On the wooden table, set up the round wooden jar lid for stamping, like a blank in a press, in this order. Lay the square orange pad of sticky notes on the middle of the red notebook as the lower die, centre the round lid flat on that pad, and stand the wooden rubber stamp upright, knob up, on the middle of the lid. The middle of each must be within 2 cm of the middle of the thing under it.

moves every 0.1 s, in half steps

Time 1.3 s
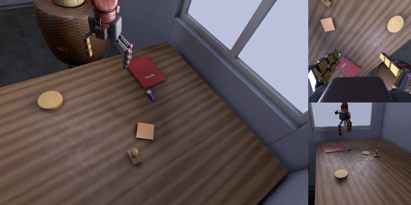C555 R476622376501600500402501522132e433486447

R499496503500500500468
R505500496
R516508486500498500500
R535520467500496500500
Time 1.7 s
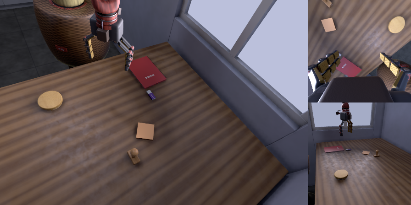C555 R478623374500600500402500521129e434487445

R554530448500494500500
R565538437500494500500
R570542433
R568544434497496499500
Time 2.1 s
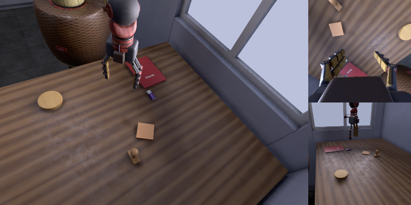C555 R492632361499600501402499518100e445496432

R567548437497494497500
R567550437497494497500
R567554437
R564560440497496499500
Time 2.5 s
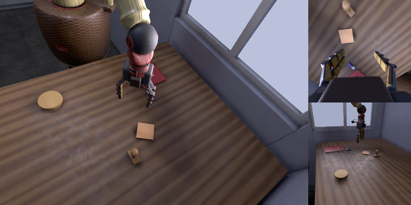C555 R506644347499600501401499515100e455511419

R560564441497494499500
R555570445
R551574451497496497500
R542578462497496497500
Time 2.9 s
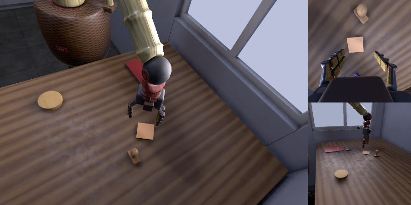C555 R517659336499600501401499511100e465529409

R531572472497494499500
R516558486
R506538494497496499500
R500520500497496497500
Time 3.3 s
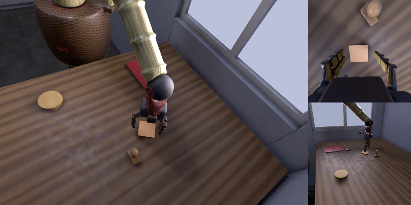C555 R520671333499600501400499508100e469541404

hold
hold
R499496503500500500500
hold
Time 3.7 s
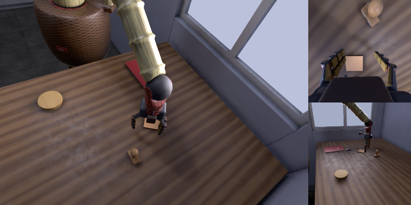C555 R520672333500600500400500507100e469542404

hold
R505494515500502500500
R515494531
R526494550500502500500
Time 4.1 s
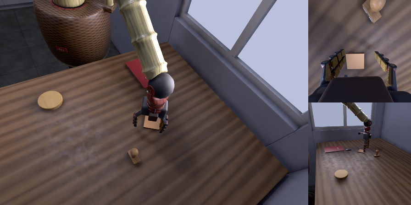C555 R523672337500600500400500508100e470541405

R531498559500502500500
R527512554500504500500
R518526538
R507530519
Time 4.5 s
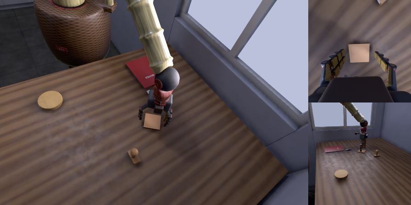C555 R528676346499600500401499510100e474540410

R502524506499502498469
R498514501
R497508503
hold
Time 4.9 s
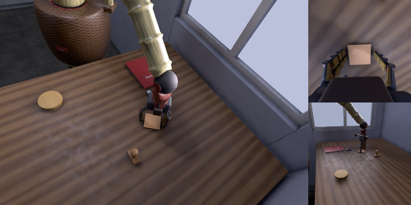C555 R528679346500600500401500511093e475543409

R499498503
hold
hold
hold
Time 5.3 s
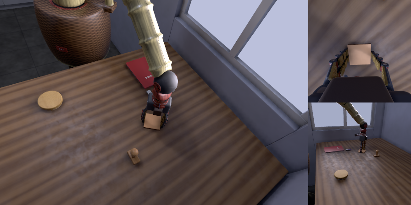C555 R528679346500600500401500511075e475543409

hold
hold
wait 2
R495494504
R496492506
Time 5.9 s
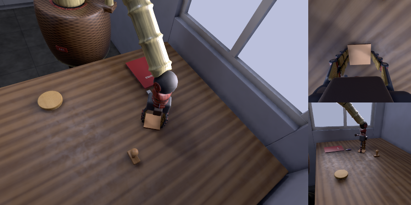C555 R528679346500600500401500511075e474543409

hold
R499494503
hold
hold
R499482503
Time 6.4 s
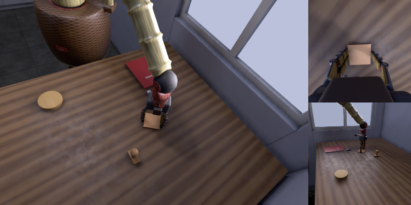C555 R528679347500600500401500511075e474542410

R498462507
R496442531
R491434560
R488442589
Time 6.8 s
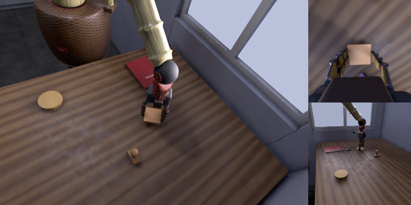C555 R527670352501600500401501511075e472532414

R488454601
R485470611
R485478611
R485486611
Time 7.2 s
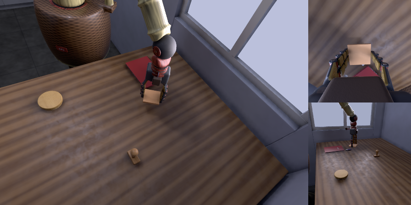C555 R525663374500600499401501511075e470519427

R485490611
R486494613
R484498613
R484502613
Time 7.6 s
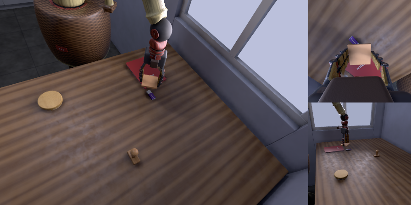C555 R522662397500600499401500511075e469511439

R486508613
R486512606
R486520600
R488526582
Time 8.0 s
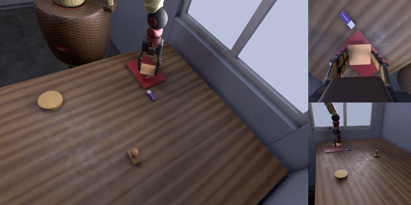C555 R519666418500600499401500511075e470508449

R492530562
R495528535
R497524516
R499512503
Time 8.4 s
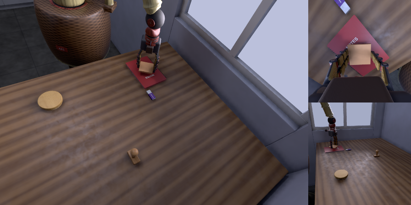C555 R518672427500600500401500511075e473511452

R498502501
hold
hold
hold
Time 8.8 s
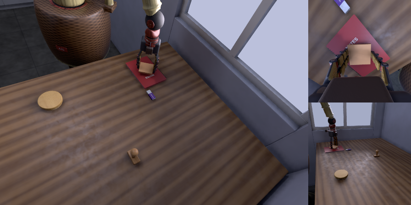C555 R518673427500600500401500511075e473511451

R499500503
R499504503
R499506503
R501506502
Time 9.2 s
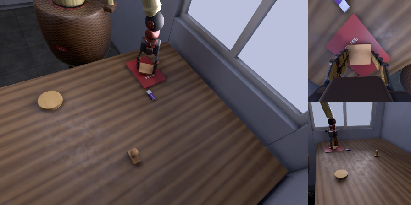C555 R518674427500600500401500511075e474512451

R498506501
R498506501
R499506503
R499506503
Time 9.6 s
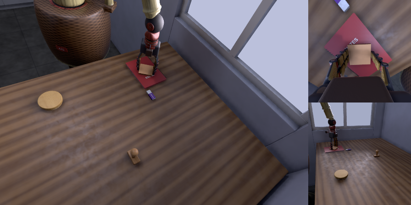C555 R518676427500600500401500511075e475514451

R499508503
R499496503
hold
hold
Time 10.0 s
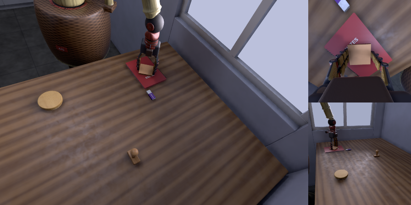C555 R519676427500600500401500511075e475514451

hold
hold
hold
R498496501500498500517
hold
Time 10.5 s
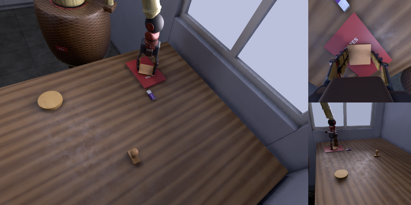C555 R518676427500600500401500510075e475514451

hold
hold
hold
hold
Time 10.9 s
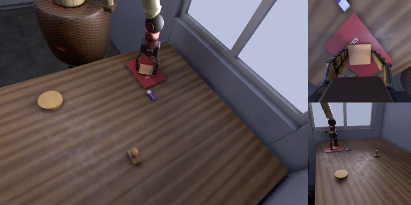C555 R518676427500600500401500510090e475514451

hold
R499498503
R499494503500500500531
R496476501
R488456496
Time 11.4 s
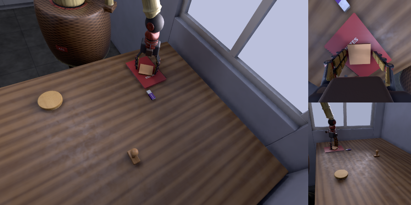C555 R518675427500600500401500510092e474513451

R461442480
R434442463
R415450451
R407464445
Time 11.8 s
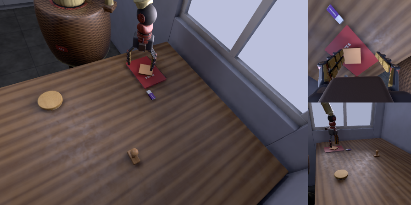C555 R507664420501600500401501510113e463503450

R403476445
R403482445
R403486445
R402488443
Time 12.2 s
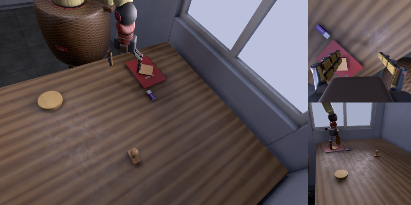C555 R487660408501600501401501510123e450499444

R400492444
R400494444
R400496444
R402498443
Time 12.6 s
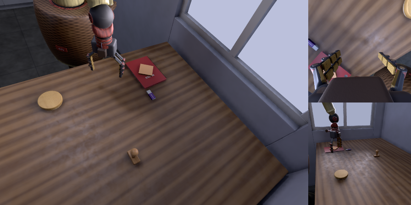C555 R467659396501600501401501510123e439497438

R402502443
R402504443
R399506442
R399506442
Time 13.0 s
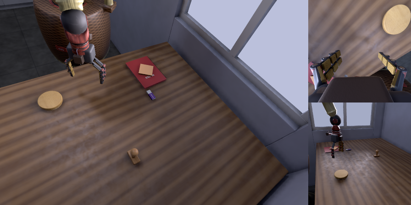C555 R447660384501600501401501510123e429499431

R401508441
R402512443
R402516443
R404520444
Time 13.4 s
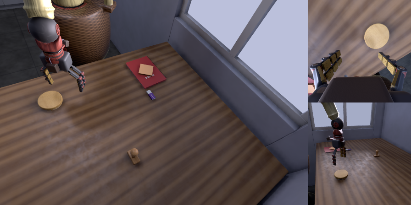C555 R426663372501600500401501510123e419502423

R415524449
R428528457
R453528474
R474522486
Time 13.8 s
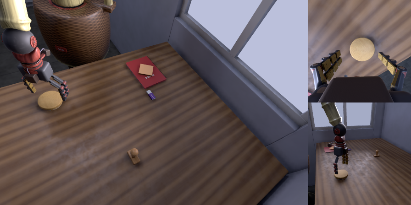C555 R412669363501600500401500510123e411508415

R490512497
R496502499
hold
hold
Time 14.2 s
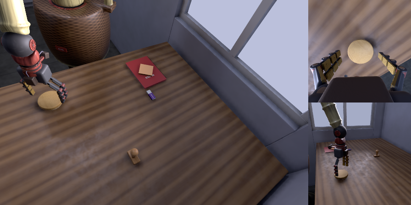C555 R411671362500600500401500510123e410510414

R496508501
R494518502
R492530503
R494534502500500500469
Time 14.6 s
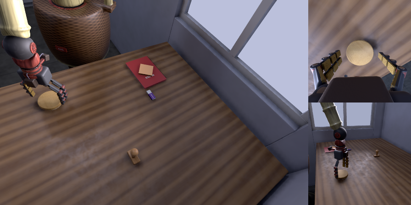C555 R410674362500600500401500510123e410512412

R496528501
R499516503
R501506502
hold
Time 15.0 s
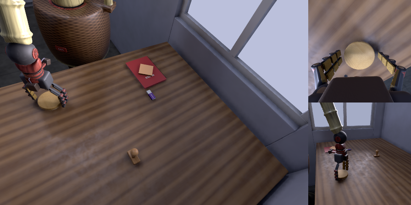C555 R409679362499600500401499510119e410516409

hold
hold
hold
hold
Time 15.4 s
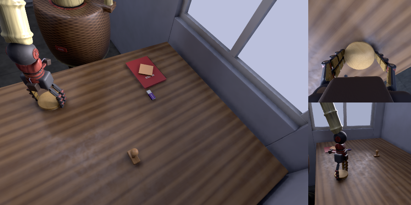C555 R410679362499600500401499510098e410516409

hold
R499478503
R505458507
R526438519
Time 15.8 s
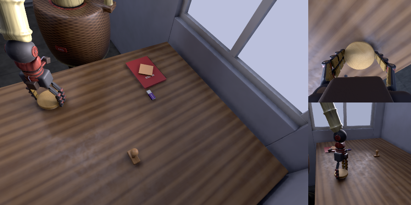C555 R410676362500600500401500510098e410513412

R552434535
R573440545
R583454552
R589468556
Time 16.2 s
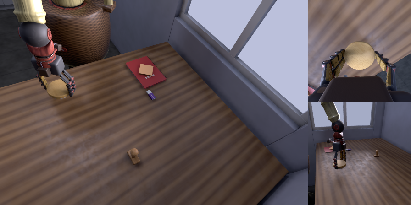C555 R424664370499600499401499510098e418503422

R592476557
R592482559
R592484559
R594488558
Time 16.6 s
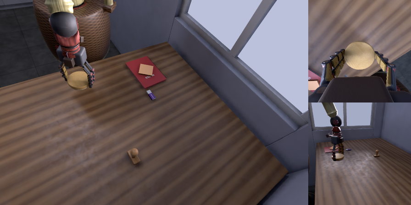C555 R443660382499600499401499510098e428499430

R595490560
R594494558
R594496558
R594498558
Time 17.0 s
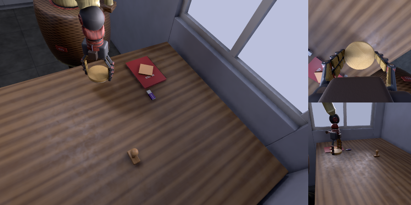C555 R463659394499600500401499510098e438498437

R595500560
R595502560
R594504558
R594504558
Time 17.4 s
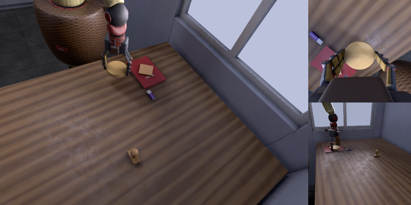C555 R482660406499600500401499510098e449499443

R596508558
R594512558
R594514557
R589518556
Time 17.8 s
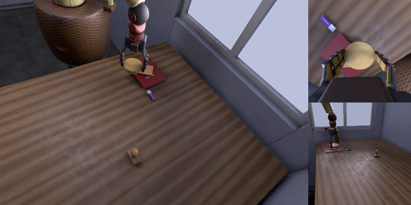C555 R502663417499600500401499510098e461502448

R583520552
R569524542
R551528531
R528528520
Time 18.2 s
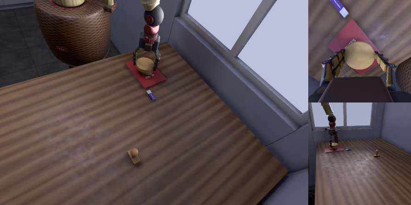C555 R517668426499600500401499510098e471508452

R511522509
R503512503
hold
R497498503
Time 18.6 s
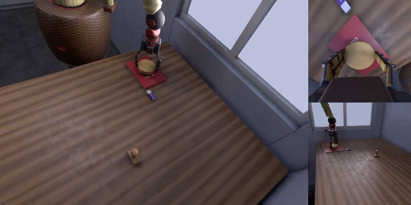C555 R519672427500600501401500510098e473511451

hold
hold
R498500501
R498504501
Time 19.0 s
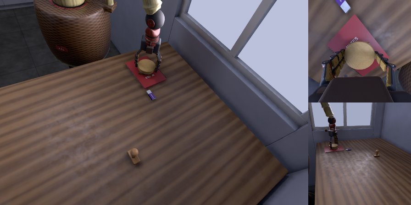C555 R518672427500600501401500510098e473511451

R499508503
R499508503
R499506503
R499496503
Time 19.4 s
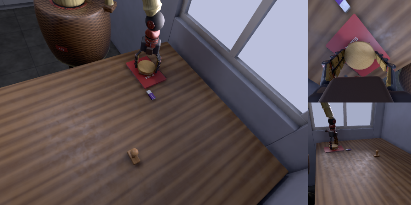C555 R518674427500600501401500510098e474512451

hold
hold
hold
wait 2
R498496501500500500518
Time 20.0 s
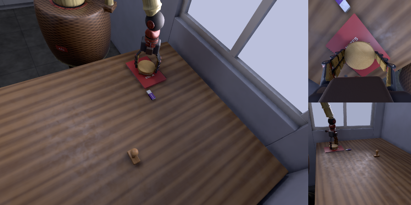C555 R518673427500600501401500510098e474512451

hold
hold
hold
hold
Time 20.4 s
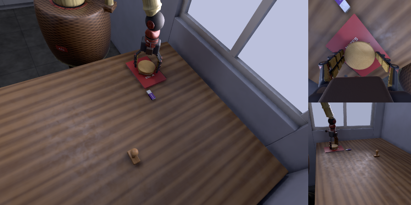C555 R518673427500600501401500510110e474512451

hold
hold
hold
R499494503
R499476503
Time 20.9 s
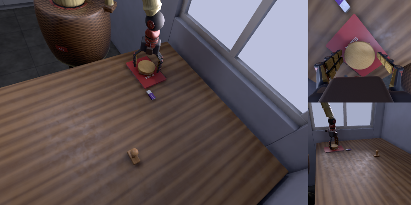C555 R518673427500600501401500510116e474512451

R499454498
R497426480
R496412457498500501460
R494416428498500501460
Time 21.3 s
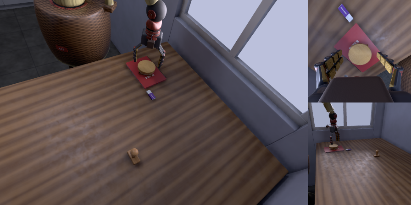C555 R518658421500600500400500510116e467503452

R492434410500502500460
R493450394
R493460388
R491468387499500503460
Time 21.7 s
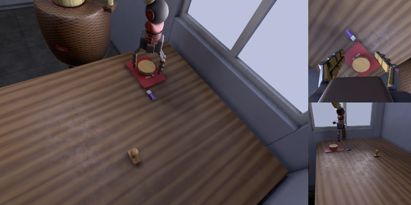C555 R516649399501600501401500511101e462501444

R491474387498500501460
R491480387498500501467
R490482385
R490486385
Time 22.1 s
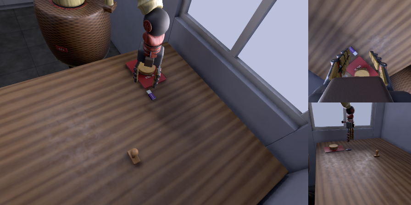C555 R515645375500600501401500511065e460505433

R490490385
R490494385
R490496385
R492498384
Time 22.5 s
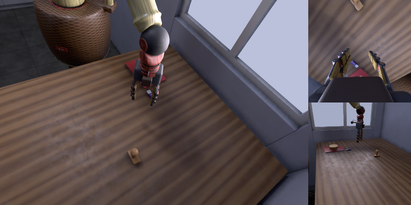C555 R513645350500600501401500511064e460512420

R492500384
R490504385
R490508385
R490512385
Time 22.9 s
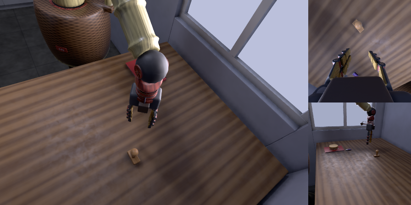C555 R511646326500600501401500511064e461525406

R491516389
R493522399
R493526413
R496526444
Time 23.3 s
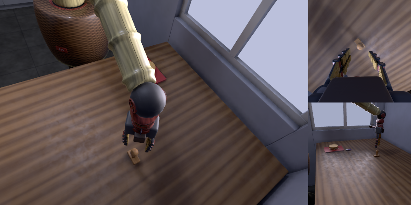C555 R509652305500600501401500511064e461545394

R497522472
R499510492
hold
hold
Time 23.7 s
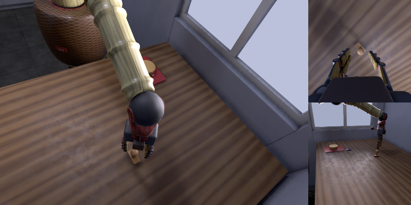C555 R509654302500600500401500511064e461551391

R498498505
hold
hold
R496504506
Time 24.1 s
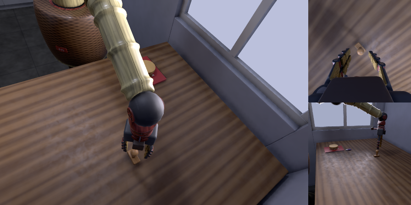C555 R509655302500600500401500511064e461551391

R494514508
R493528509
R496538506
R496540506
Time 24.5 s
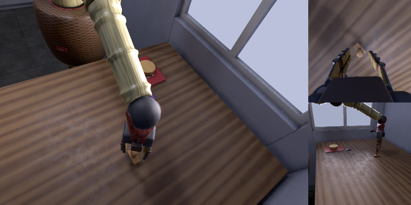C555 R508662303500600500401500511064e461554391

R498536505500500500460
R499522503497500499460
R498514505500500500460
R498502505500500500500
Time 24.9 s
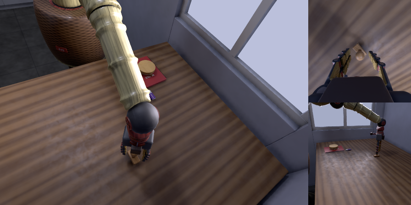C555 R508667303500600500401500511062e462557390

hold
R499494503499500498463
hold
hold
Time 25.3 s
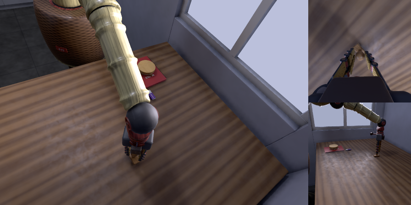C555 R508667303500600500401500511031e462558390

hold
hold
hold
R498496505498500501493
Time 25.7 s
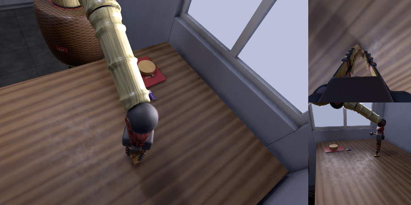C555 R508667303500600500401500511029e462558390

hold
hold
hold
R497478503
R498456507500500500500
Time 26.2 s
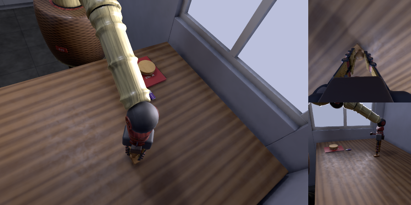C555 R508667304500600500401500511029e462556390

R501428527
R502416554
R504422579
R506436595
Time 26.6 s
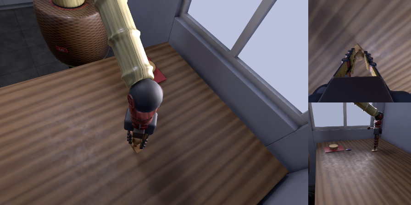C555 R509652312500600499401501511029e461538398

R507454606
R508462607
R506470610
R505476613
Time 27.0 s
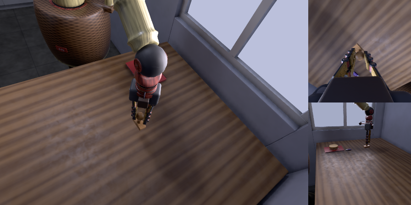C555 R511645334500600499401500511029e460520411

R505480613
R507484612
R508486614
R508490614
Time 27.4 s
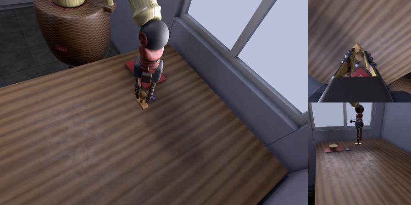C555 R513642357500600499401500511029e459509424

R508492614
R507494612
R507498612
R508500614
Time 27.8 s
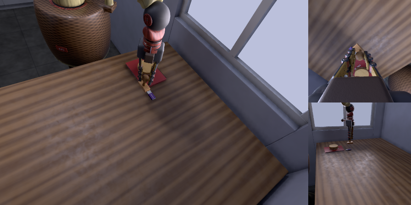C555 R514641380500600499401500511029e459501436

R508502614
R507504612
R507508612
R507512612
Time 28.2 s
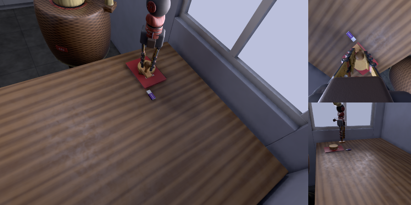C555 R516643403500600499401500511029e459497448

R507516606
R504520598
R504524579
R504526560
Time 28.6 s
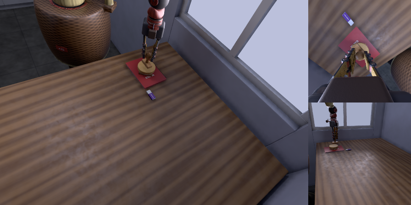C555 R518648423500600499401500511029e461496456

R502526535
R500522517
R499510504
hold
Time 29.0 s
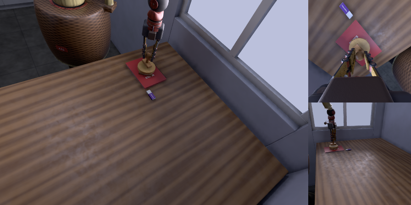C555 R518653428500600500401500511029e463498457

hold
hold
R499500503
R499504503
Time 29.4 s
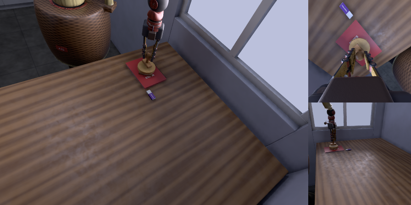C555 R518653428500600500401500511029e463498457

R499506503
R498506501
R498506501
R499506503
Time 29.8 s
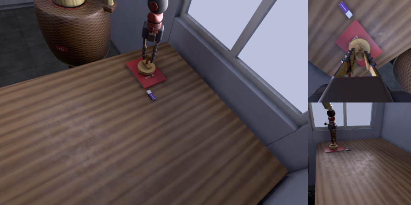C555 R518655427500600500401500511029e464499456

R499506503
R499508503
R499496503
hold
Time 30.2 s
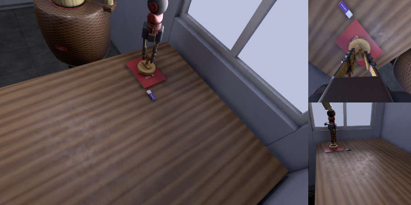C555 R518655427500600500401500511029e465500456

hold
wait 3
R499496503500500500523
hold
hold
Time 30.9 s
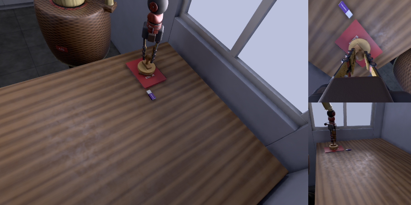C555 R518655428500600500401500511029e465500456

hold
hold
hold
hold
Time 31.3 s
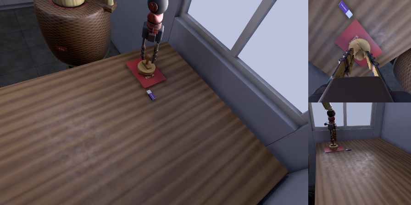C555 R518655428500600500401500511045e465500456

R498498501
hold
hold
R499488503500500500540
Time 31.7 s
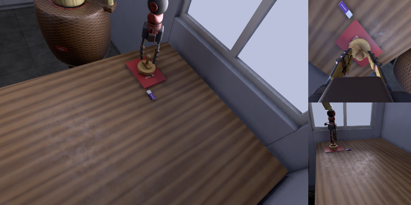C555 R518655427500600500401500511052e465500456

R499474503500500500540
R499450503500500500540
R497426503500500500540
R499406503500500500540
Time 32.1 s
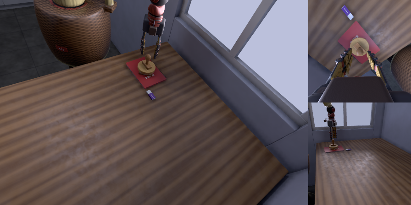C555 R518644428500600500401500511052e460495459

R499398503500500500540
R498404501500500500540
R498416501501500502540
R499436503501500502540
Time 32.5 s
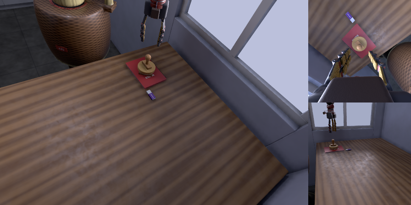C555 R518626427500600500401500511069e450486464

R499456503500500500540
R499474503500500500540
R499488503501500502540
R499496503499500503540
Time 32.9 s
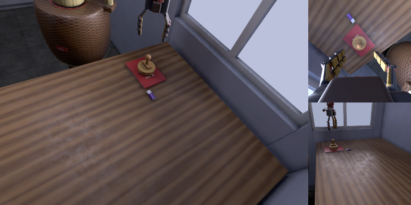C555 R518621428500600501401500511104e447484465

R499498503498500501533
hold
hold
hold
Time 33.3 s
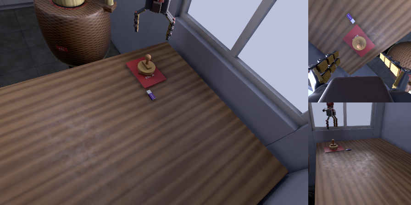C555 R518621428500600500401500511132e447484465

hold
hold
hold
hold
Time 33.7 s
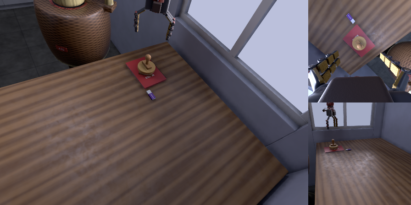C555 R518621428500600500401500511132e447484465

hold
hold
hold
hold
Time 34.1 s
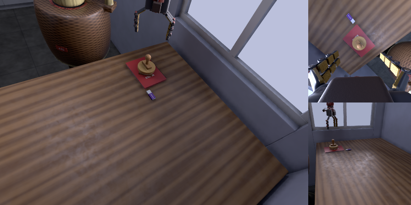C555 R518621428500600500401500511132e447484465

done
